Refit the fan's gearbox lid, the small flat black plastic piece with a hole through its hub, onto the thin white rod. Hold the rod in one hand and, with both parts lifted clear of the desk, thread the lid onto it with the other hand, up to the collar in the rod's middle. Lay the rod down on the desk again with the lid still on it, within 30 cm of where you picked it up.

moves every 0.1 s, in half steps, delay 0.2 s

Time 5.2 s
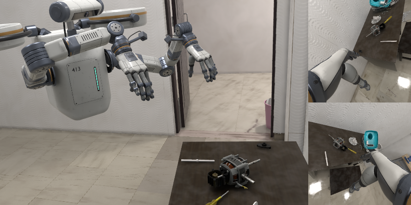C519 R477575496500600500556500417096t515488623i521606624m504606625r487607622l472604602e403536484 L535586567501600500444500583096t515512623i521394624m504394625r487393622l472396602e501586628

hold
Rm500498500
Ri498500500m500481499r500489501l500498501
Ri496500500m500456485r500458494l502476507
Ri495500500m502446462r502437467l506446496
Rm502461457r503452448l507440467
Ri498500500m502485471l505464455
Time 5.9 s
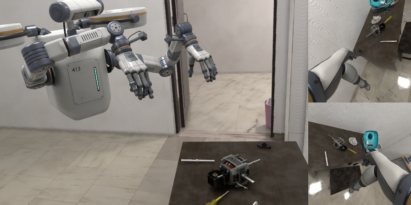C519 R477575496500600500556500417079t515488623i517606624m504559607r488560612l475574609e403536484 L535586567501600500444500583096t515512623i521394624m504394625r487393622l472396602e501586628

Rm501496488l501491467
Rm500499494l500501486
Rm500500496r500500498l500501496
Rr500501496l500501497 L500500500m500502500
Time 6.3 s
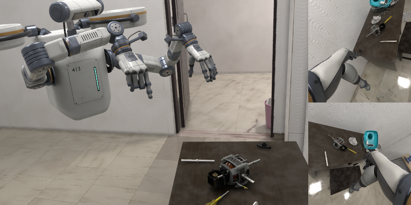C519 R477575496500600500556500417072t515488623i515605624m506543578r490540571l479538564e403536484 L535586567501600500444500583096t515512623i521394624m504394625r487393622l472396602e501586628

Li498500500m500519499r500511501l500502501
Rr500500498 Li496500500m500544485r500542494l502524507
Li495500500m501554462r502563467l506554496
Lm502539457r503548448l507560467
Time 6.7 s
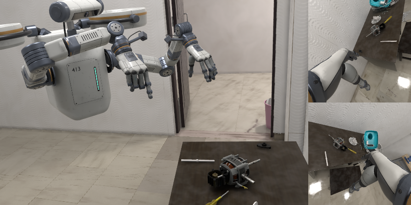C519 R478575496500600500556500417072t515488623i515606624m506544575r490541567l478539560e403536484 L535586567501600500444500583096t515512623i520394624m504408625r487402622l472398604e501586628

Li498500500m501515471l505536455
Ll501509467
Lm501501494l500499486
Lm501500496r500500498l500499496
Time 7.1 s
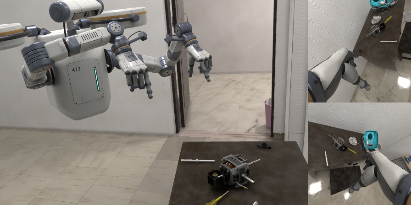C519 R478575496500600500556500417072t515488623i515606624m506544575r490540567l478539560e403536484 L535586567501600500444500583072t515512623i515395624m506456579r490460571l479462565e501586628

Lr500500496l500499497
L505502497498500501500m500500499r500499497
L510504494495498503500r500500498
L517506490493496504500e504508488
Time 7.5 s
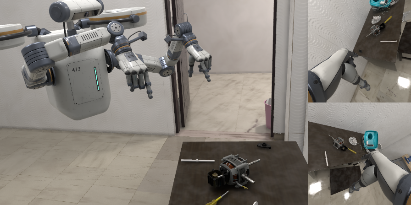C519 R478575496500600500556500417072t515488623i515606624m506544575r490540567l478539560e403536484 L536587566500600500444501583072t515512623i515394624m506456575r490460567l478461560e501586628

L526508485491496505500e506512483
L533512481488496507500e507514480
L537518476486494508500e507516477
L543522470486494508500e508516474
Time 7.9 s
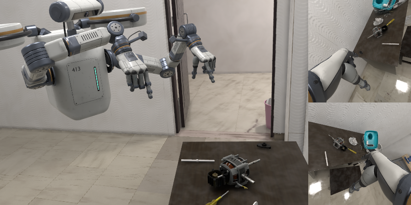C519 R478575496500600500556500417072t515488623i515606624m506544575r490540567l478539560e403536484 L541588563496600493442504581072t515512623i515394624m506456575r490460567l478461560e502588625

L546524463485494509500e509516469
L550528459485494509500e512516462
L551532453486494508500e515514459
L552534446488494507500e515512454
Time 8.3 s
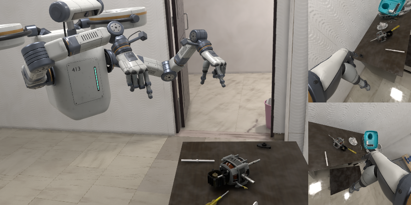C519 R478575496500600500556500417072t515488623i515606624m506544575r490540567l478539560e403536484 L550593555489598482438508578072t515512623i515394624m506456575r490460567l478461560e505591618

L550536440490494506500e514508450
L550536435492494502500e515504447
L548536432496494500500
L544534434
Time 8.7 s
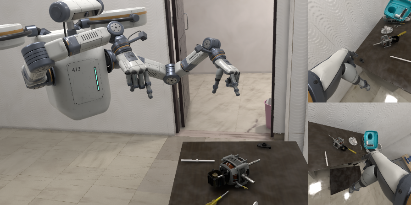C519 R478574496500600500556500417072t515488623i515606624m506544575r490540567l478539560e403536484 L560600544485596475435509575072t515512623i515394624m506456575r490460567l478461560e507592611

L541528436500496496500e516486449
L539522437503496493500e514480450
L539516444506496490500e514476450
L539510449506496487500e512474453
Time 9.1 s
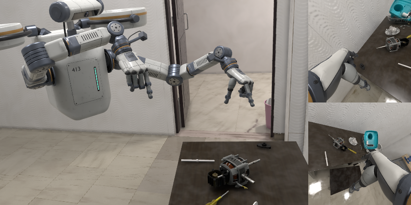C519 R478575496500600500556500417072t515488623i515606624m506544575r490540567l478539560e403536484 L570607530486596474433510573072t515512623i515394624m506456575r490460566l478461560e511590598

L537504457508496486500e509472457
L535498465510496485500e509470460
L534492471509498483500e506470466
L532488479509496483500e507470473
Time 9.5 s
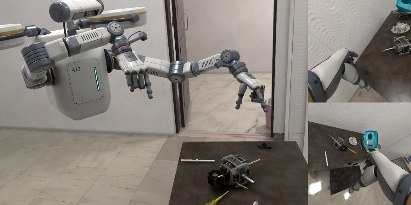C519 R478575496500600500556500417072t515488623i515606624m506544575r490540567l478539560e403536484 L579608519496598480432512572072t515512623i515394624m506456575r490460566l478461560e514583585

L529486485508496486500e503474475
L525486492507496489500e503476477
L520488495506498490500e501482486
L514490496504498491500e503486493
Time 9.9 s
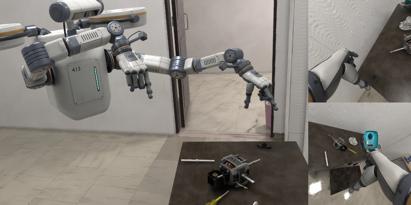C519 R478575496500600500556500417072t515488623i515606624m506544575r490540567l478539560e403536484 L585606516506599486432514571072t515512623i515394624m506456575r490460566l478461560e515578581

L510492497e501490495
L504496500e499498498
hold
hold
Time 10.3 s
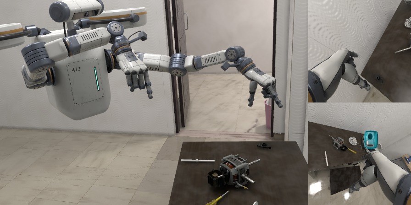C519 R478575496500600500556500417072t515488623i515606624m506544575r490540567l478539560e403536484 L588604516511599488431516571072t515512623i515394624m506456575r490460566l478461560e515574578

R510504501t500503501i500497501 L501500502502500499500t500497501i500503501
R524510505501502497500t500512502i500489502 Lt500488502i500511502
R539520507504504495500t500511501i500489501 Lt500489501i500511501
R550530510505504492500t500511499i500487496 Lt500489499i500513496
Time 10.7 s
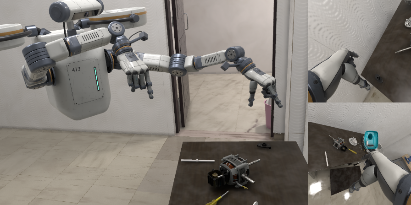C519 R480576496501600500556500417065t515492624i515600625m506544575r490540567l478539560e405536485 L589604516511599489431516571064t515508624i515400625m506456575r490460566l478461560e515574578

R564544513506504490500t500508496i500489491 Lt500492496i500511491
R571554514506506490500t500510490i501487483 Lt500490490i501513483
R571564514507508489500t501512484i501489487 Lt501488484i501511487
R568568513506506487500t501510486i501490492 Lt501490486i501510492
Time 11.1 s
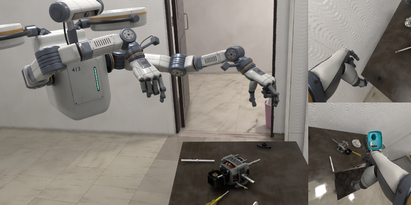C519 R491583498506600504554500416043t515505622i515584618m506544575r490540567l478539560e411540488 L588604516511599489431516571043t515495622i515416618m506456575r490460566l478461560e515574578

R564568513506506487500t500510492i500497498 Lt501488492i501510498
R558564512504506488500t499503498i500497500 Lt500490498i500505500
R547558509504504491500t500502499i500499500 Lt501490499i501505500
R536548506503504493500t500503499i500496499m500500499r500500499l501500499 Lt499500499i500502499r500500499
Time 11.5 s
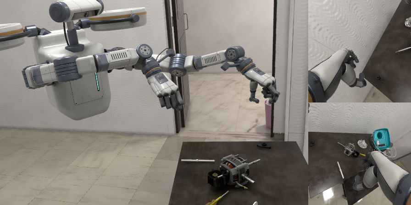C519 R506597501514599508549500413024t516519607i516573607m506544575r490540567l478539560e421549493 L588604516511599489431516571021t517479607i517430607m506456575r490460566l478461560e515575578

R526534505t501503500i500499500l501500500 Lt500498498i501508497m500500497r500500498l501500498
R516520504t500503499i500496499m500500499e512522512 Lt501500500i500502500m500500499r499500500l501500500
R507510500t501501500i500501500m500500501e505516504 Lt501498500m500500501r500500501
Rm500500501e500508500 Lt500498500i500502500m500500501r500499500
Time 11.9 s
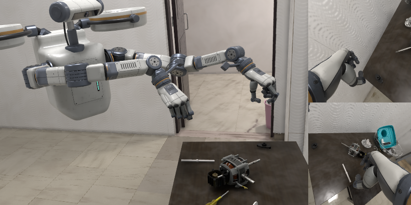C519 R514606503518598510547500412020t517522606i517570607m506544574r490540566l479539559e427557498 L589604516511599489431516571012t517474606i518436606m506456573r490460565l479461559e515574578

R500500500t500499501i500502501 Lt500491497i501509497m500500498r500500497l500500498
Lt500498500i500501500m499500500r500500499l499500500
Lt500501502i499496502m500500501r500500501l500500501
R500506500e499508498 L500508500t500504502i499494502e500506500
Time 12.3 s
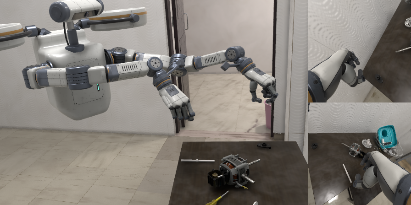C519 R514607503518598510547500412020t517522607i517572608m506544575r490540566l479539559e427558499 L588604516511599489431516571004t517468604i518440606m506457572r490460564l478461558e515575578

R500518500e499520498 L500520500e500518500
R500534500e499532498 L500532500t500501500e500532500
R500544500e500540500 L500542500e500540500
R500546500e500542500 L500546500e500542500
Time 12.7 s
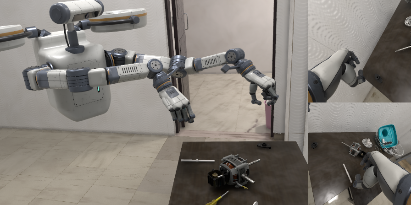C519 R514611503518598510547500412020t517522607i517572608m506544575r490540566l479539559e427562499 L588608516511599489431516571011t517472606i517435608m506457574r490460566l479461560e515578578

R500542500e500540500 L500544500e500540500
R500536500e500536500 L500536500e500536500
R500536500e500534500 L500536500e500536500
R500536500e500534500 L500536500e500536500
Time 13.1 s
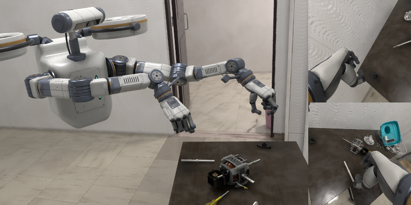C519 R514620503518598510547500412020t517522607i517572608m506544575r490540566l479539559e427570498 L588617516511599489431516571011t517472606i517434608m506457574r490460566l479461560e515587578

R500534500e500534500 L500534500e500534500
R500530500e500532500 L500530500e502532499
R500534500e500536500 L500534500e502534499
R500538500e500538500 L501538502e500536500
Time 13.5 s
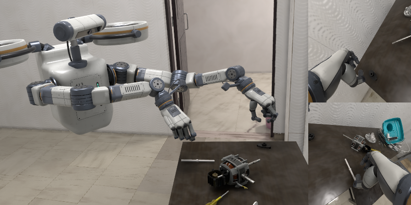C519 R514627503518598510547500412020t517522607i517572608m506544575r490540566l479539559e427576498 L588624516511599489431516571011t517472606i517434608m506457574r490460566l479461560e515593578

R500534500e500534500 L500534500e500534500
R500532500e500532500 L500530500e500532500
R500530500e500532500 L500530500e500532500
R500534500e500534500 L500534500e500534500
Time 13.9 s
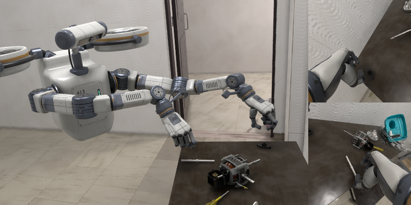C519 R514635503518598510547500412020t517522607i517572608m506544575r490540566l479539559e427585498 L588632516511599489431516571011t517472606i517434608m506457574r490460566l479461560e515602578

R500534500e500532500 L500534500e500534500
R500530500e500530500 L500530500e502532499
R500520500e500528500 L500522500e502528499
R500508500
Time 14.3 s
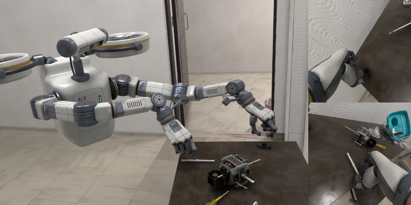C519 R514642503518598510547500412020t517522607i517572608m506544575r490540566l479539559e427591498 L589639516511599489431516571011t517472606i517434608m506457574r490460566l479461560e515607578

hold
hold
hold
hold
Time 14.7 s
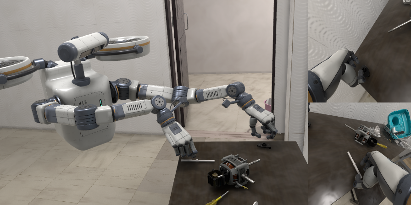C519 R514643503518598510547500412020t517522607i517572608m506544575r490540566l479539559e427594499 L589640516511599489431516571011t517472606i517434608m506457574r490460566l479461560e515611578

R499502498 L502502499
R500508493 L506508499
R500516488 L508516498
R501522490500498500500 L506524499
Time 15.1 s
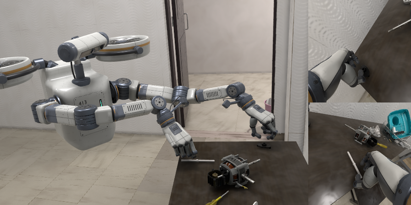C519 R514644502518598510547500412020t517522607i517572608m506544575r490540566l479539559e427595498 L589641516511599489431515571011t517472606i517434608m506457574r490460566l479461560e515611577

R501526495 L504526500
R501524497 L504524500
R499522498 L502522499
R500518500 L500518500
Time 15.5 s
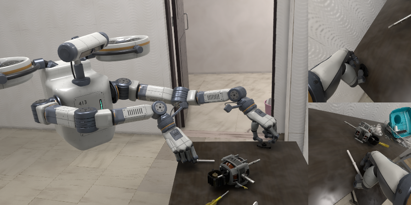C519 R514649501518598510548500412020t517522607i517572608m506544575r490540566l479539559e427597498 L590646516511599489431516571011t517472606i517434608m506457574r490460566l479461560e515612576

R501514502 L500514500
hold
R500508500 L500510500
L501508502
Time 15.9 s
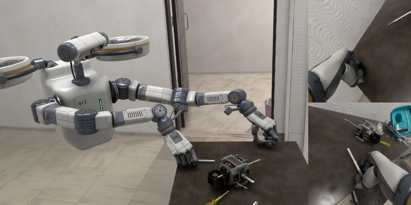C519 R514650501519598510548500412020t517522606i517571608m506544575r490540566l479539559e427598498 L590647516511599489431516571010t517471605i517434608m506457574r490460566l479461560e514612576

R500506500i499500500 Lt501502502
R500504500 L501506502
Lt501502503
hold
Lt501503503
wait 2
Rt501505500i501495500 L500508500t500497501i500505500
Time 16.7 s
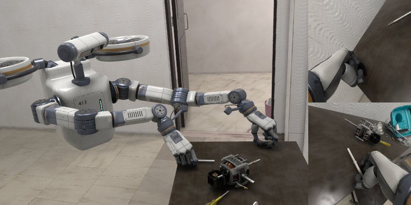C519 R514650501518598510548500412020t517522606i517571607m506544575r490540566l479539559e427598498 L590647516511599489431516571010t518471606i517434608m506457574r490460566l479461560e515612576

Lt500496500
Ri501495500 L500506500i501505500
Ri500495500 Lt500502500i501505500
Ri500495500 Lt500502500i500502499
R501502497t500502500i500495500 Lt501498499i501503498m500500498r500500498l500500498
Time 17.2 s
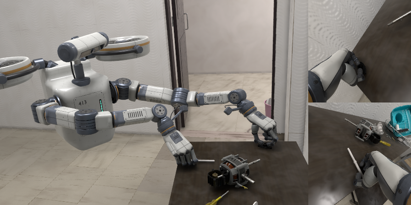C519 R514651501518598510548500412013t518527606i518565608m506544575r490540566l479539559e427598498 L590647516511599489431516571004t517467606i518439608m506457574r490460566l479461560e515612576

Rt500503500i501495500 Lt501494498i501505497m500500497r500500497
R500502500t500504500i501495500 Lt501494498m500500497r500500497l501500497
Rt500504500i501495500 Lt501493498i501508497m500500497r500500497
Rt500504500i500495500 Lm500500497r500500497l501499497
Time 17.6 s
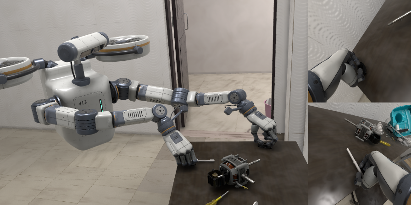C519 R514651501518598510548500412008t518529606i518560608m506544575r490540566l479539559e427598498 L590648516511599489431516571003t518467605i519440607m506457572r490460564l478461558e514612576

Rt500504500i500495500 Lm500500497r500500497
Rt500504500i500495500 Lt501493497m500500497r500500497l500500498
R502504499t500500499i500499499 L501504502m500500497r500499497l500500498
Rt500503498i501497497m500500498r500500498l500500499
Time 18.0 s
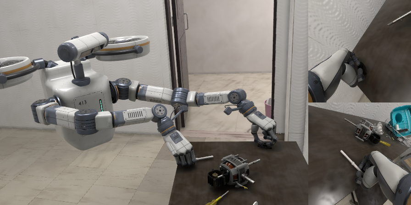C519 R514650501518598510548500412000t518534606i519554608m506544575r490540566l479539559e427598498 L590647516511599489432516571003t518467606i518440608m507456567r490460560l479460554e515612576

Rt500506497i501495496m500500497r500500497l500500497 Lm500500497r500499498l500499498
R501502502t501506498i501494497m500500497r500500497
Rt501506498i501493497m500500497r500500497l501500497
Rm500500497r500500497 Lm500499499r499499499l500499499
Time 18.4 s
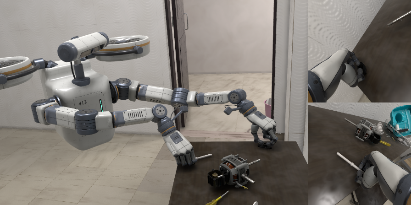C519 R514651501518598510548500412000t518535605i519554606m506544572r490540564l479539557e427598498 L590647516511599489432516571003t518467606i518440608m507456564r490459557l479459552e515612576

Rt500507497m500500497r500500497l501501498
Rm500500497r500500497l500500498
R500504500m500500497l500500498
Rm500500497r500501498l500500498
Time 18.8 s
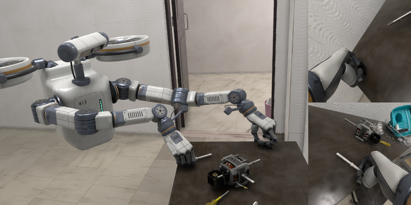C519 R514651501518598510548500412000t518536605i519553607m506544568r491540560l479540554e427598498 L590647516511599489432516571004t518467606i518440608m507455563r490458556l478458551e515612576

hold
Rt501506498m500500497r499501498l500501499
hold
hold
R500496500m500501499r500502499l500501499 L500494500
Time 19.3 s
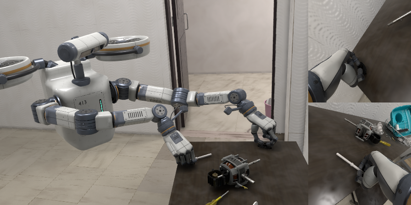C519 R514651501518598510548500412000t518536605i519553607m507544564r490541557l479540552e427598498 L590647516511599489431516571004t518467606i518440608m507455563r490458556l478458551e515612576

R500486500503498498500e498506492 L498484501
R502474499507496491500 L492470502
R501468497511494484500t501507497i501493497 L485458502
R502466499517492478500 L476446503
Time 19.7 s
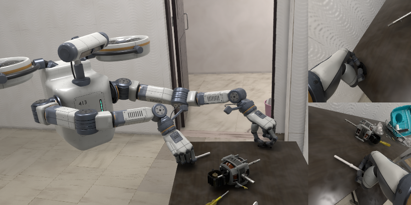C519 R514649501520597512549501413000t517535606i519553607m507545563r490542556l478541551e425599496 L590645516511599489431515571004t518467606i518441608m507455563r490458556l478458551e515612577

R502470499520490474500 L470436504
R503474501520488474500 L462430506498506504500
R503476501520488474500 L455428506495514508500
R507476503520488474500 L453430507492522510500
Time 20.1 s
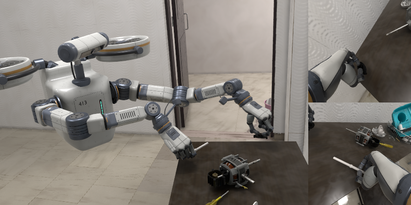C519 R515642501534591525555503416000t517536606i519552608m507545562r490543556l478542551e418600488 L584633517511599489432516571004t518467606i518441608m507455563r490458556l478458551e516611583

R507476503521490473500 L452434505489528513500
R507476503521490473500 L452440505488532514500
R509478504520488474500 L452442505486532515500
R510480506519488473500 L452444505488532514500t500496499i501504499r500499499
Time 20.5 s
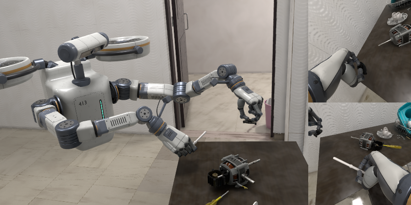C519 R517636502548578541562503422000t517536606i519552608m507545562r490543556l478542551e411605483 L573618518501598481444516581001t518465605i519443607m507455563r490458556l478458551e517607585

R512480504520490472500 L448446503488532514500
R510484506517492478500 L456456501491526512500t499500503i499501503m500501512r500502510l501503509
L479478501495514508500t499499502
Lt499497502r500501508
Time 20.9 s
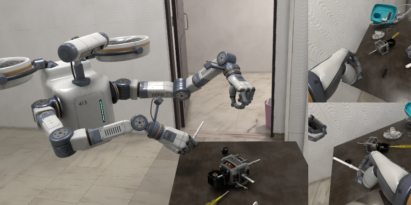C519 R519631504556562554568502427000t517536606i519552608m507545562r490543556l478542551e408609482 L563608518488596474460519590000t518460604i520448605m507455563r490457556l478458551e517604585

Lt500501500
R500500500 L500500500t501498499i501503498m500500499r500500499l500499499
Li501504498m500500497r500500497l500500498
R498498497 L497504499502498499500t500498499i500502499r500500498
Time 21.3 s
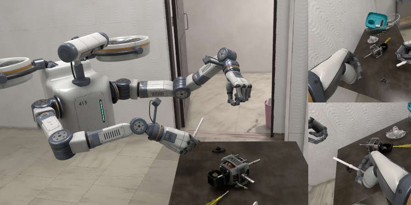C519 R520630504558558557570501428000t517536606i519552608m507545562r490543556l478542551e408611482 L560605518483595473465520592000t517460607i519448608m507457574r490460566l479461560e517602584

R495498491 L493514500503494498500t500504500i499495500m499500500r501500500
R492496484 L484530500508488498500t500509501i499488500m500500502r500500502l500500501
R487494475t503507497i502493496 L475544497512480497500t500510500i499487500m500500502
R481492465 L469552495514474496500t500508500i499491500
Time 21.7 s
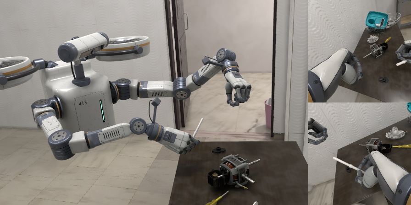C519 R519630503558558557570501428000t517536606i519552608m507545562r490543556l478542551e406610481 L559607518485595474462518591000t518462606i519446608m506457572r490460564l479461558e517606586

R477488458 L465558495516474495500r500500501
R475486450t502506498 L466560497518472494500
R471486443t502504499i498496497 L467562496518472494500
R473488446t502503499i498497498m500500501 L471562494516472495500
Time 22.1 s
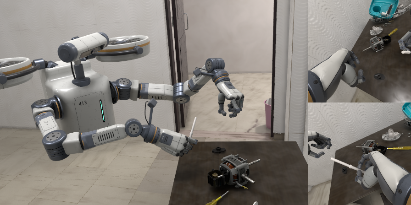C519 R515627495558558557570501428000t518535606i522552608m507545563r490543556l478542551e401609478 L553619518492598483447510584011t518472606i518435608m506457574r490460566l478461559e516613594

R476490452m500500502r500500501l500500501 L473564493519472496500
R481492460 L475560494517474497500
R482494466r500500501 L479556496512480497500
R487494475 L485546498508488498500
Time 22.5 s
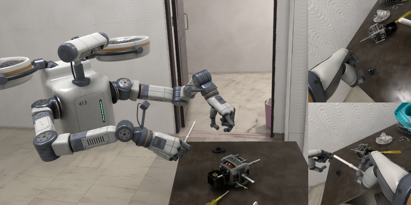C519 R509625484558558557569501428000t518535606i520553608m507545564r490542557l478542551e396608476 L547632517498600495430502572011t518472606i518434608m506457574r490460566l478461559e515618594

R491496482 L492532498
R495498491 L495518499
L497508499500500500500
R500500500
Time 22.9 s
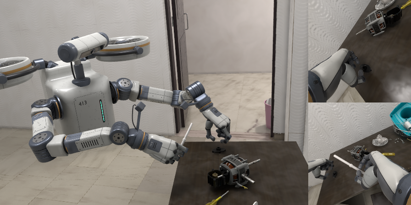C519 R507624479558558557570501428000t519535606i520553608m507545564r490542557l478542552e394608475 L544641517500600500425500566011t518472606i518434608m506457574r490460566l478461559e514620594

hold
hold
L502504499
L507512496
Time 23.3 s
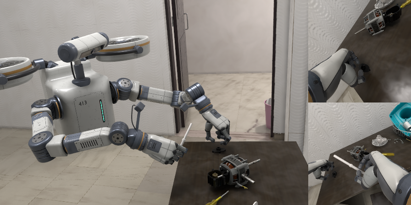C519 R507624479558558557570501428000t519535606i520553608m507545564r490542557l478542552e394608475 L544641516500600500425500566011t518472606i518434608m506457574r490460566l478461559e514620594

L508522493
L504526495500498500500
L502524499
L500520500
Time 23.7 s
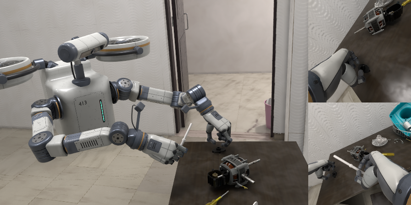C519 R507624479558558557570501428000t519535606i520553608m507545564r490542557l478542552e394608475 L545645516500600500425500566011t518472606i518434608m506457574r490460566l478461559e514622594

L500514500
L500508500
hold
hold
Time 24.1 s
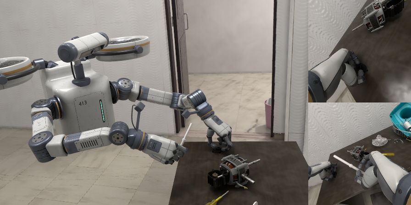C519 R507624479558558557570501428000t519535606i520553608m507545564r490542557l478542552e394608475 L545648515500600500424500565011t518472606i518435607m506457574r490460566l478461559e513623595

L500504500
hold
Lt499500500i499499501
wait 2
Lt500495500i500504501
hold
Lt500498500i500504500
Lt501502500i501505501
hold
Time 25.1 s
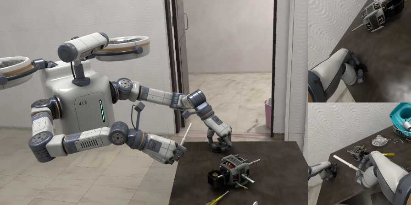C519 R507624479558558557570501428000t519535606i520553608m507545564r490542557l478542552e394608475 L545648515500600499424500565007t517469607i518438608m506457574r490460566l478461559e513623595

L500502500i500505500
Lt500498499i500500499
Lt500494498i500502498m500500499r500500498l501500499
Lt500492497i501504497m500500497r500500497l501499497
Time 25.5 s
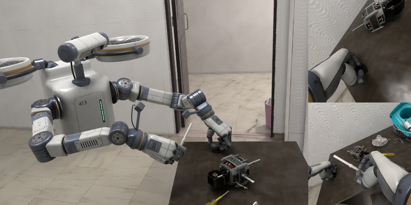C519 R507624479558558557570501428000t519535606i520553608m507545564r490542557l478542552e394608475 L545648515500600500424500565007t518472607i518443608m506457574r490460566l478461559e513623595

Lt500493497i501507497r500500497
L500504500m500500497r500500497l501500497
Lm500500497r500500497l500500498
Lm500500497r500500497l500500498
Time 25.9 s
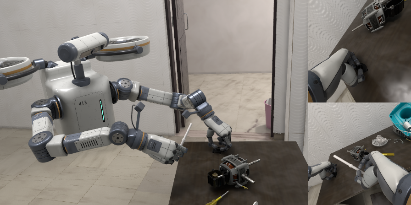C519 R507624479558558557570501428000t519535606i520553608m507545564r490542557l478542552e394608475 L545648515500600500424500565004t518468607i518441608m507457571r490460563l479460556e513623595

hold
Lm500500497r500499497l500499498
hold
Lm500500497r500499498l500499498
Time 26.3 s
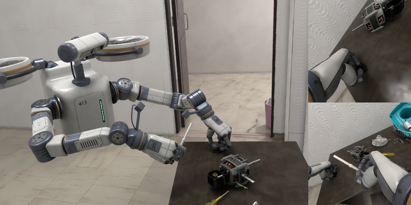C519 R507624479558558557570501428000t519535606i520553608m507545564r490542557l478542552e394608475 L545648515500600500424500565004t518468607i518441608m507457567r490460559l479460554e513623595

L501498502
L501490502m500499498r500499498l500499499
L503474501500502500500t499496497i501507496l500499499
L503458501497506502500m500499499r499499499
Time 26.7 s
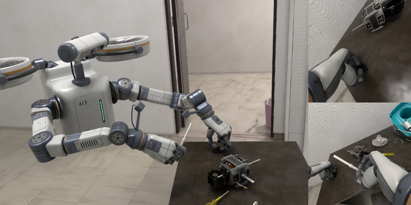C519 R507624479558558557570501428000t519535606i520553608m507545564r490542557l478542552e394608475 L545647516500600500424500565004t518468606i518440608m507456564r490459557l478459552e513622594

L501446502493512504500r499499499
L502434503488520507500
L503428505485526509500
L503426505481530511500
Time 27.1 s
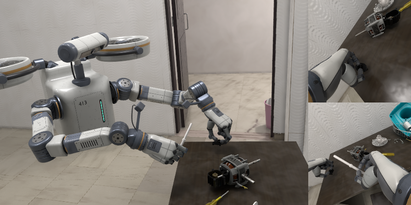C519 R507624479558558557570501428000t519535606i520553608m507545564r490542557l478542552e394608475 L545636516497600495430501572005t518468606i518440608m507455563r490457556l478458551e515619595

R503498505502498499500 L500428504480530510500
R508494514506498494500 L499428505480530510500
R516490527512496488500 L497428507481530511500
R526488543516494484500 L496428505481532511500
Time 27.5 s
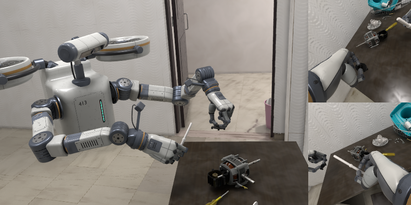C519 R508623480558556559570501429000t519535606i520553608m507545564r490542557l478542552e395608476 L545620517487598483448508585005t518468606i518440608m507455563r490457556l478458551e516615595

R535490554520492479500 L495428503481532511500
R541494561522490475500 L492430502481530511500
R544498562524490474500 L488430503481530511500
R547502563524490474500 L484432500480530510500
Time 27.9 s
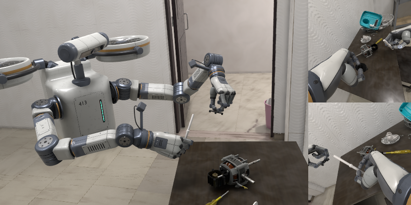C519 R513620490561541568574501433000t519535606i520553608m507545564r490542557l478542552e398612477 L544606517476594475465516593005t518468606i518440608m507455563r490457556l478458551e517611591

R545502559523490477500 L475440497480530510500
R541504553520492479500 L466454490483528510500
R533504543516494484500 L465472488488522507500
R523502531512496488500 L469492488493512504500
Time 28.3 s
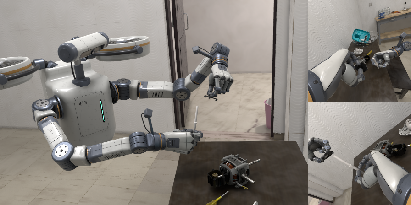C519 R523619503561517578579498439000t519535606i520553608m507545564r490542557l478542552e407624486 L539592517463587469485528595005t518468606i518440608m507455563r490457556l478458551e517604584

R513500518 L479504492497504502500
R507502508
hold
hold
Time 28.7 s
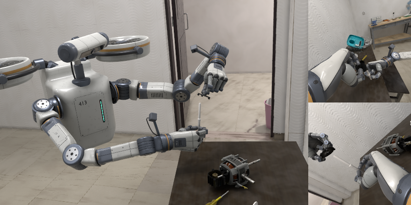C519 R527620509560507580580497440000t519535606i520553608m507545564r490542557l478542552e413630494 L533591514458585468492532594005t518468606i518440608m507455563r490457556l478458551e517605581

Lt498497498i502508495
L498504497
L493510492499500498500
L489516490497500499500
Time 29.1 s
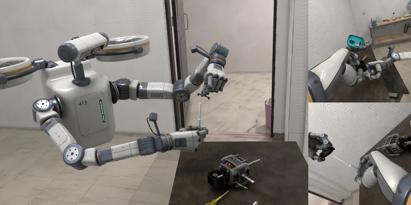C519 R527620509560507580580497440000t519535606i520553608m507545564r490542557l478542552e413630494 L533591514458585468492532594005t517468607i519440608m507455563r490457556l478458551e517606581

L487518489496498498500
L489516493
L493512497
L498508497
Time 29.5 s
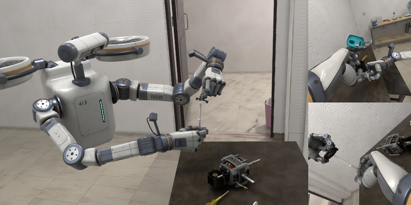C519 R527620509560507580580497440000t519535606i520553608m507545564r490542557l478542552e413630494 L530594512459585466492534594005t517468607i519440608m507455563r490457556l478458551e516610583

L498506497
L496506498
L495504499t499500499i500506497
Li500505497r500500501
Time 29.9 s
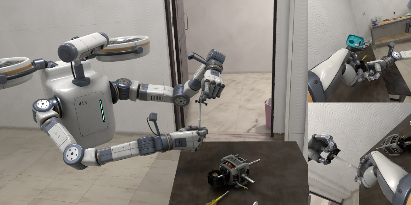C519 R527620509560507580580497440000t519535606i520553608m507545564r490542557l478542552e413630494 L529596511459585466492534594005t517468607i519440608m507455563r490457556l478458551e516611583

L496500498m500500501l501501501
L496502498r500500501
L496502498t500499499m500500502r500500501
L496500498503500493500
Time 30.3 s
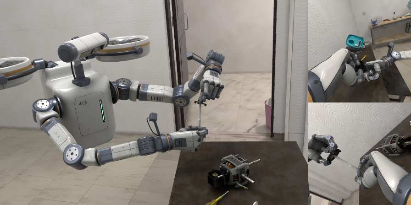C519 R527620509560507580580497440000t519535606i520553608m507545564r490542557l478542552e413630494 L529596511459585466492534594006t517469607i518441607m507455564r490458557l478459552e516612583

L493498497509498480500
L493496497515496470500
L495496499516496467500
L493496497516498467500
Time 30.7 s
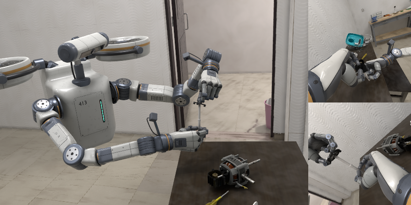C519 R527620509560507580580497440000t519535606i520553608m507545564r490542557l478542552e413630494 L528596511471591471494529596006t517469607i518441607m507455565r490458557l479459552e516610582

L493498497517498469500
L493500497512498477500
L496504498506498487500
L497504499
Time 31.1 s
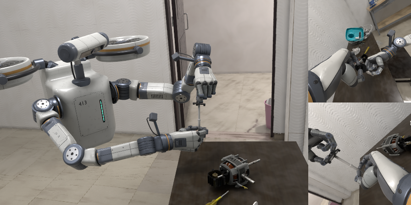C519 R527620509560507580580497440000t519535606i520553608m507545564r490542557l478542552e413630494 L527596511492598481498519598006t517469607i518441607m507455565r490458557l479459552e517606581

hold
hold
hold
L499504498
L499508498501500497500
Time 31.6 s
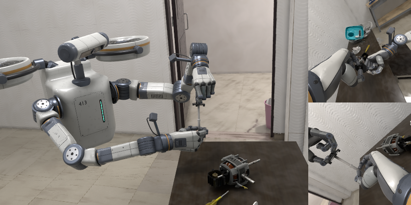C519 R527620509560507580580497440000t519535606i520553608m507545564r490542557l478542552e413630494 L527597510494598482498518598006t517469606i518441607m507455565r490458557l479459552e517606581

R500498500t500504498r500500501l501499501 L499512498t500498499i501504498l500500501
Rt500505498i500495497r499500500l501500500 L502514499501502502500i501505498m500500499
R500500500t500506497m500500499r500500499 L500496500500500500500t500497498i501506497r500500499l500499499
Ri501494496l500501499 Lm500500498r500499499
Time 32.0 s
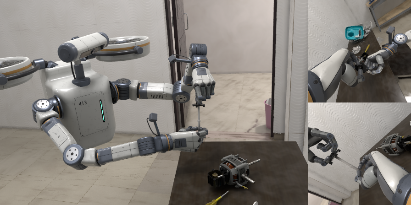C519 R527620509560507580580497440000t518535606i520553608m507545564r490542558l478541552e413630494 L527598510495598482498518598005t517469606i518441607m507455565r490458558l478459552e517607581

Rm500500499r500501499
Rl500500499 Lr500499499
hold
hold
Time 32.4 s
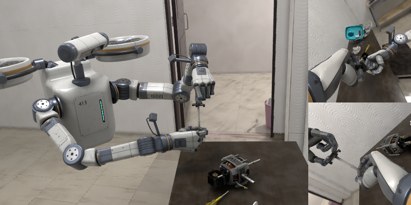C519 R527620509560507580580497440000t518535606i519553608m507545563r490543557l478542551e413630494 L527597510495598482498518598005t518468606i518441608m507455563r490457557l478458551e517606581

Rt501503499i500496498 L501496502503502505500
Rm500500501r500499501l501500501 L502492503504504514500
L505492504497504523500
L508496505489502528500
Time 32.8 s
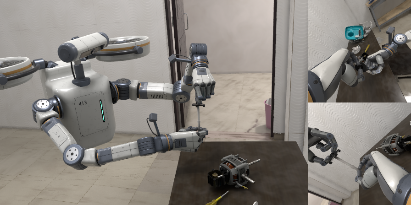C519 R527620509560507580580497440000t518535606i519553608m507545563r490543556l478542551e413630494 L527597511492598483498517599005t518468606i518441608m507455563r490457556l478458551e516605580

L508498505484502528500
L507500503486502527500
L505500501488502526500
L505502501488502523500
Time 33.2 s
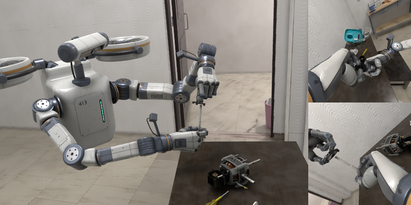C519 R527620509560507580580497440000t518535606i519553608m507545564r490542557l479542552e413630494 L528595511473593476497524597005t518468606i518441608m507455563r490457556l478458551e516607581

L504500502492502514500
hold
hold
L500500500500500500500
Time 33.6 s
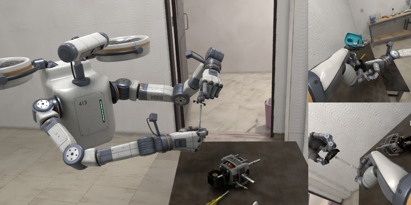C519 R527620509560507580580497440000t518535606i519553608m507545564r490542557l479542552e413630494 L528595511460586470494530595005t518468606i518441608m507455563r490457556l478458551e516609581

L502502499499500503500
L509506504493500511500
L517510509485500518500
L514512508489500513500
L504510502497500507500
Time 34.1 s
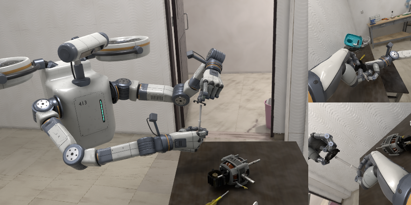C519 R527620509560507580580497440000t518535606i519553608m507545564r490542557l479542552e413630494 L529596512455583467493533594005t518468606i518441608m507455563r490457556l478458551e516612582

L498508497
L498506497
L496504498
L495502499
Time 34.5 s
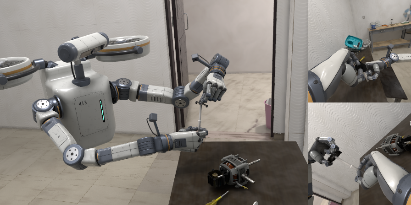C519 R527620509560507580580497440000t518535606i519553608m507545564r490542557l479542552e413630494 L530598512451580464491536593005t518468606i518441608m507455563r490457556l478458551e516613583

L493502497
hold
L496500498
L496500498501500497500
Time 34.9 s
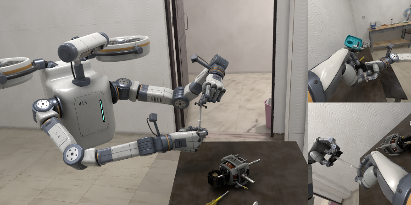C519 R527620509560507580580497440000t518535606i519553608m507545564r490542557l479542552e413630494 L529598511451580464491536593005t518468606i518441608m507455563r490457556l478458551e515614583

L496498498506498487500
L495496499512498474500
L493496497516498467500
L493498497516496467500
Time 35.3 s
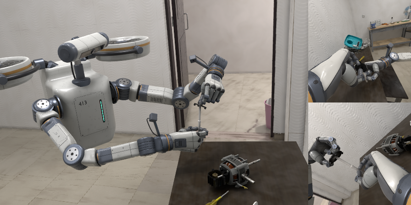C519 R527620509560507580580497440000t518535606i519553608m507545564r490542557l479542552e413630494 L528598511457584467493534594005t518468606i518441608m507455563r490457556l478458551e516613583

L493498497517496469500
L495498499514498473500
L496500498506500490500
L500502500498500504500
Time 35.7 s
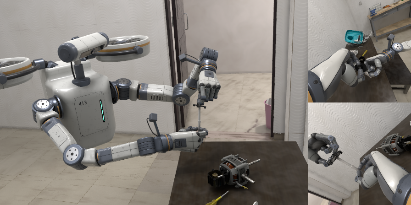C519 R527620509560507580580497440000t518535606i519553608m507545564r490542557l479542552e413630494 L528598511476594476497524597005t518468606i518441608m507455563r490457556l478458551e516609582

L499502498500500500500
L496500498504500491500
L496500498502500496500
L500502500499500505500
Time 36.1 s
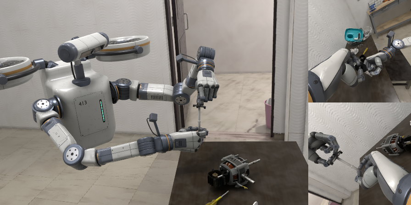C519 R527620509560507580580497440000t518535606i519553608m507545564r490542557l479542552e413630494 L528599511482596478498522598005t518468606i518441608m507455563r490457556l478458551e516608581

L500504500499500503500
L498502501501500495500
hold
L500500500
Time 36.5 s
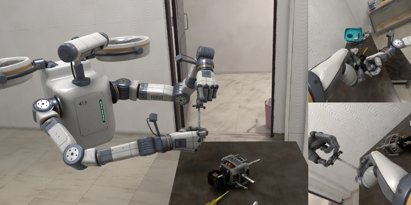C519 R527620509560507580580497440000t518535607i519553608m507545564r490542557l479542552e413630494 L527599510482596479498521598005t518468606i518441608m507455563r490457556l478458551e516609581

Lt498498498
hold
L500500500502500499500
L502504499503500498500
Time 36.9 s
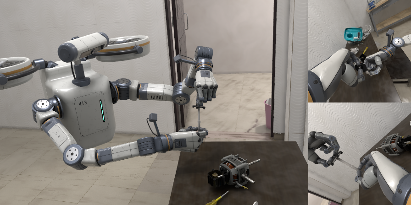C519 R527620509560507580580497440000t518535607i519553608m507545564r490542557l479542552e413630494 L527599511484596479498521598005t517468606i518441608m507455563r490457556l478458551e516608581

L502508499502498496500t499499499i501505498
L502512499502500499500i501504498r500501500
L502512499501500502500t500499499m500500501r500501501l501501501
L501510497500500504500
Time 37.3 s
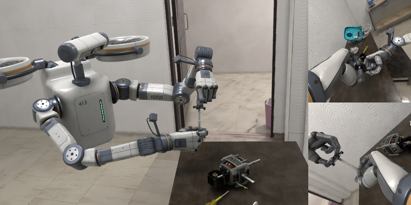C519 R527620509560507580580497440000t518535607i519553608m507545564r490542557l479542552e413630494 L528600510486597481498519598005t516469607i518441608m507455563r490457556l478458551e516609582

L500510500499500505500m500500502
L500512500499502505500
L502512499500502507500
L502510499
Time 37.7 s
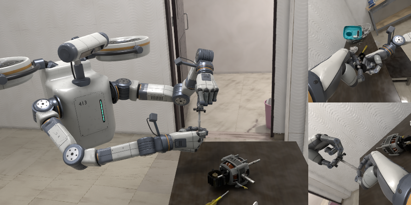C519 R527620509560507580580497440000t518535607i519553608m507545564r490542557l479542552e413630494 L528603510482596481498519598005t517469607i519441608m507455565r490458557l479459552e516610582

L502512499499500505500
L500512500
L499512498499500503500
L499510498
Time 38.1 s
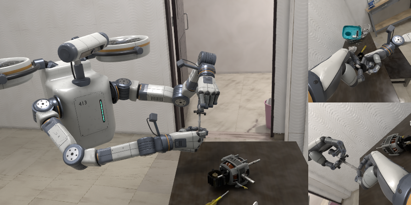C519 R527620509560507580580497440000t518535607i519553608m507545564r490542557l479542552e413630494 L528605510478596480497520598005t517469607i519441608m507455565r490458557l479459552e516612583

L499510498
L499510498
L499510498
L499510498
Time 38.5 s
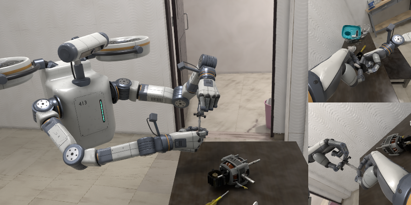C519 R527620509560507580580497440000t518535607i519553608m507545564r490542557l479542552e413630494 L527607510477595480497520598005t517469607i519441608m507455565r490458557l479459552e516613583

L499510498
L499510498
L496510498
L496512498
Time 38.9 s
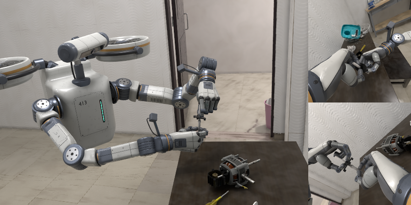C519 R527620509560507580580497440000t518535607i519553608m507545564r490542557l479542552e413630494 L527610509478595480497520598005t517469607i519441608m507455565r490458557l479459552e515615584

L499512498
L499510498
L499508498
L499508498
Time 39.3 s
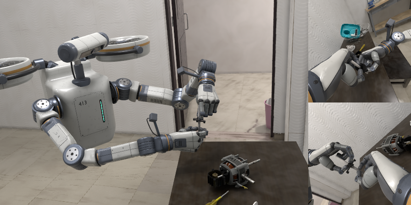C519 R527620509560507580580497440000t518535607i519553608m507545564r490542557l479542552e413630494 L527612509478595480497520598005t517469606i519441608m507455565r490458557l479459552e515616584

R500500500t500505498i501495497 L500498500t500498499i501505498
Lm500500499
Rm500500499r500501499 Lt500498498m500500498r500499499l500499499
Rl500500499
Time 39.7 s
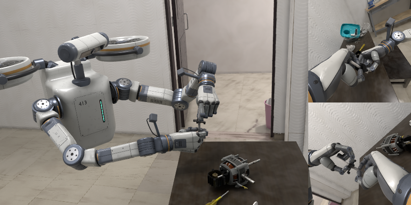C519 R527620509560507580580497440000t518535607i519553608m507545564r490542557l479542552e413630494 L527612509478595480497520598005t517468607i519441608m507455565r490458557l479459552e515616584

hold
hold
R500500500t501503498i501496497 L500500500t500499499i500503498
Rm500500501l500500501 Lt500499500i500501500
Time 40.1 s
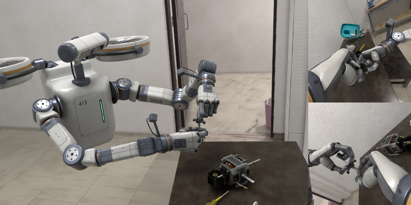C519 R527620509560507580580497440000t518535607i519553608m507545563r490543557l478542551e413630494 L527612509478595480497520598005t517468606i519441608m507455563r490457556l478458551e515616584

Rr500499501 Lt500502500i500498500
Lt500504501i500496500
Lt499508501i499491500m500500502r500501501l500501501
Li499493500m500501506r500500503l500500503
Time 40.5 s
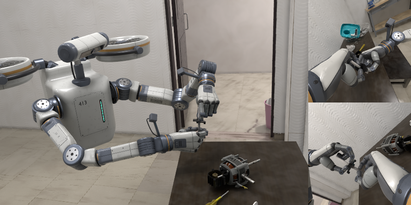C519 R527620509560507580580497440000t518535606i519553608m507545564r490543557l478542552e413630494 L527612509478595480497520598006t517469607i518440608m507455563r490457556l478458551e515616584

Lt500501499m500500506r500502506l500501504
Lm500500506r500501503l501503504
Lm500501505r500500502l501502504
Lr500500502l501501504
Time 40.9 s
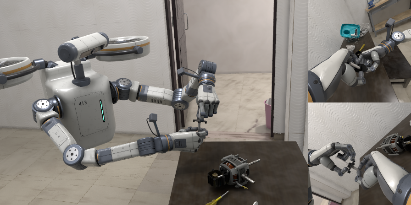C519 R527620509560507580580497440000t518535606i519553608m507545564r490542558l478542552e413630494 L527612509478595480497520598017t517476607i518432608m507456568r490458560l478459554e515616584

Lm500500502l500500503
Lr500500502
L501496502r500500502
L502484503
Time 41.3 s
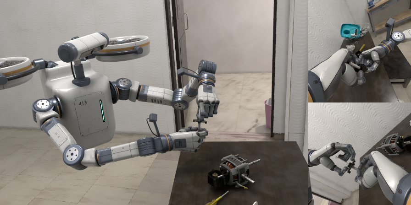C519 R527620509560507580580497440000t518535606i519553608m507545564r490542558l478542552e413630494 L527612509478595480497520598014t517474606i518432608m507456574r490459564l479461559e515616584

L506468506r500501501
L509450511r500501501
L517436520
L527430537
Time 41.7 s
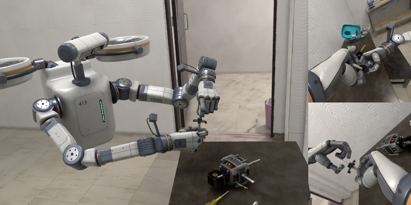C519 R527620509560507580580497440000t518535606i519553608m507545564r490542558l478542552e413630494 L528607510478595480497520598015t517474606i518432608m507456574r490459565l479461559e515614583

R499500498497500502500 L535438554
R496504493489500509500 L541464569e508462533
R494506490481502516500 L542486575e507474547
R493508488477502521500 L537500566e505484544
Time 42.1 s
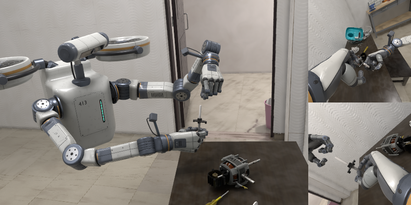C519 R527621508560512579580497440000t518535606i519553608m507545564r490542558l478542552e412629492 L535593521477595480497520598015t517474606i518432608m507456574r490460566l479461559e517603585

R492510486474504523500 L528504551
R492514486472504524500 L520506537
R494514490472502524500 L513504522
R495516491472502524500 L505502509
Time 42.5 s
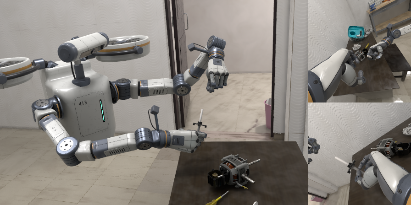C519 R525624506558536573579498439000t518535606i519553608m507545564r490542558l478542552e411617486 L541594533478595480497520598015t517474606i518432608m507456574r490460566l479461559e518601592

R496516493472502524500
R497516495472502524500
R498518497472504524500
R499518498472504524500
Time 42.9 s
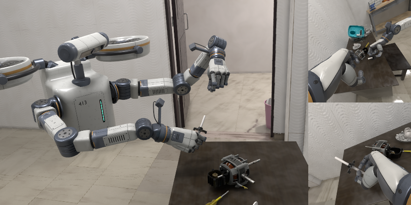C519 R524629504550559563578499438000t518535606i519553608m507545564r490542558l478542552e413608485 L542594534478595480497520598015t517474606i518432608m507456574r490460566l479461559e518601593

R500518500472502524500
R501520497472502524500
R500520500472502524500
R501520502470504525500
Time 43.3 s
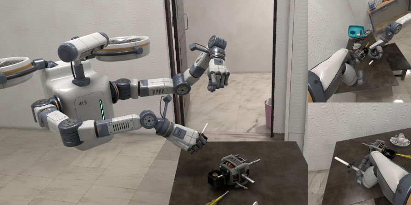C519 R524634503540579547577500436000t518535606i519553608m507545564r490542558l478542552e417600488 L542594534478595480497520598015t517474606i518432608m507456574r490460566l479461559e518601593

R503522501472504524500
R503524501474502523500
R500530500478502518500
R500536500487502510500
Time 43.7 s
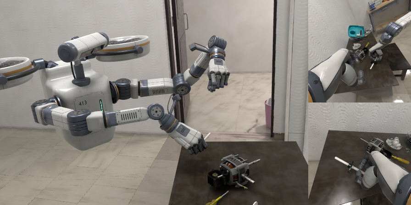C519 R523639502525592528576500434000t518535606i519553608m507545564r490542558l478542552e424596495 L542594534478595480497520598015t517474606i518432608m507456574r490460566l479461559e518601593

R500538500
R500530500e502526499
R498520501e499524498
hold
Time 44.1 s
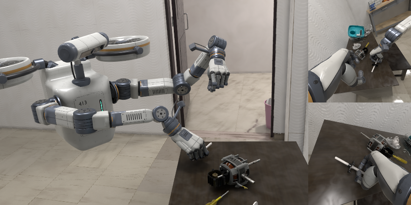C519 R523646502521595523575499434000t518535606i519553608m507545564r490542558l478542552e426597497 L542594534478595480497520598015t517474606i518432608m507456574r490460566l479461559e518601593

R500502500
hold
hold
hold
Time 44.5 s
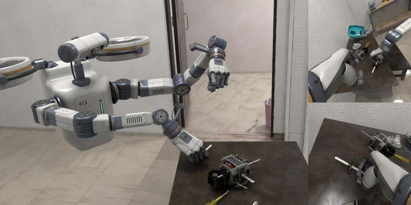C519 R523648502521595523575499434000t518535606i519553608m507545564r490542558l478542552e426600496 L542594534478595480497520598015t517474606i518432608m507456574r490460566l479461559e518601593

hold
R501504502
R500506500
R500506500
R500506500
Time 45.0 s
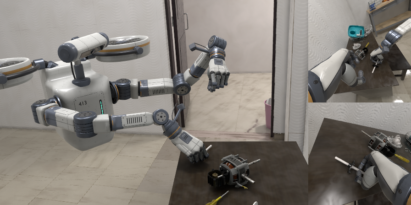C519 R523648502521595523575499434000t518535606i519553608m507545564r490542558l478542552e426600497 L542594534478595480497520598015t517474606i518432608m507456574r490460566l479461559e518601593

R500508500
R500508500498498501500
R500500500500500500500t500504498m500500501l501499501
hold
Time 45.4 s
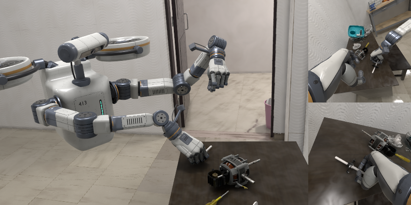C519 R523649502521595523575499434000t518535606i519553607m507545564r490542558l478542552e426601497 L542594534478595480497520598015t517474606i518432608m507456574r490460566l479461559e518601593

hold
hold
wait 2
R500500500499500503500t500502499i500498499
Rt500499500i500499500
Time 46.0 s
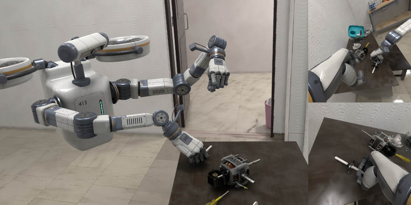C519 R523649502522595523575499434000t518535606i519553608m507545565r490542558l479541553e426601497 L542594534478595480497520598015t517474606i518432608m507456574r490460566l479461559e518601593

Rt500498500i500502500
Rt500495501i500504500
Rt499490500i498514499m500500502r500500502l500500502
Rt497485500i497520499m500499505r500500503l500499504
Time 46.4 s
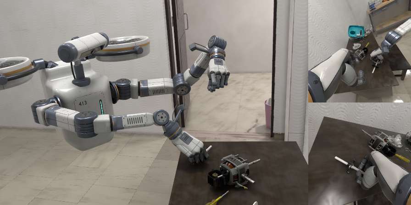C519 R523649502520595523575500434001t518533606i519554608m507545565r490542558l479541553e426601497 L542594534478595480497520598015t517474606i518432608m507456574r490460566l479461559e518601593

Rt499491501i498516500m500499507r500500504
Rt499496500r500500503l500499504
Rm500500504
Rr500500502
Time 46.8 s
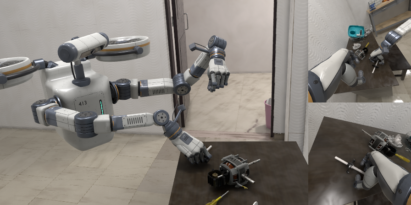C519 R523649502521595523575500434024t516520607i517574607m507544571r490542562l478540556e426601497 L542594534478595480497520598015t517474606i518432608m507456574r490460566l479461559e518601593

Rl501500501
Rr500500502
Rr500499501
Rl500500501
Rr500499501
hold
R500496500
R500488500
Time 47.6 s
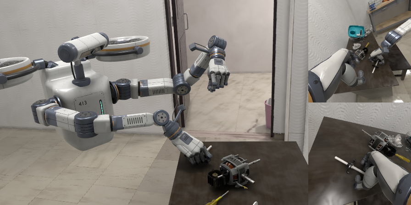C519 R523649502521595523575500434025t516520606i517575607m507544574r490541565l479539560e426601497 L542594534478595480497520598015t517474606i518432608m507456574r490460566l479461559e518601593

R497474499
R495462499
R490452499
R486442499
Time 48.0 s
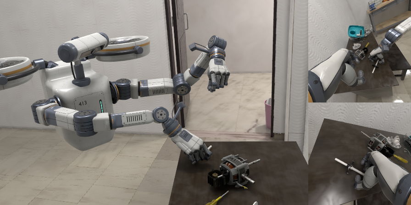C519 R523645502521595523575500434025t516520606i517575608m507544574r490541566l479539560e426599497 L542594534478595480497520598015t517474606i518432608m507456574r490460566l479461559e518601593

R477438500
R471440499
R471452499
R478468499500498500500
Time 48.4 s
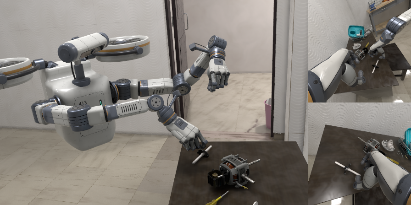C519 R518631501521595523575499434025t516520606i517575608m507544574r490541566l479539560e422591493 L542594534478595480497520598015t517474606i518432608m507456574r490460566l479461559e518601593

R486482499
R493492500
hold
hold
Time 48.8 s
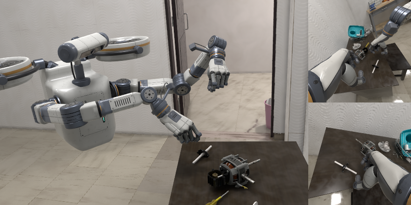C519 R514626501521595523575499434025t516520606i517575608m507544574r490541566l479539560e419588490 L542594534478595480497520598015t517474606i518432608m507456574r490460566l479461559e518601593

hold
hold
hold
hold
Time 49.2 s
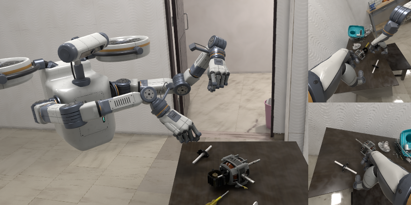C519 R514626501521595523575499434025t516520606i517575608m507544574r490541566l479539560e419588490 L542594534478595480497520598015t517474606i518432608m507456574r490460566l479461559e518601593

hold
hold
hold
hold
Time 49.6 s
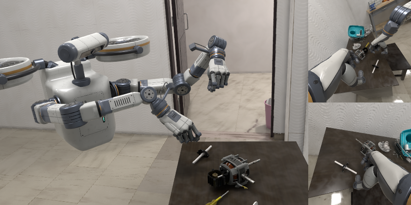C519 R514626501521595523575499434025t516520606i517575608m507544574r490541566l479539560e419588490 L542594534478595480497520598015t517474606i518432608m507456574r490460566l479461559e518601593

done
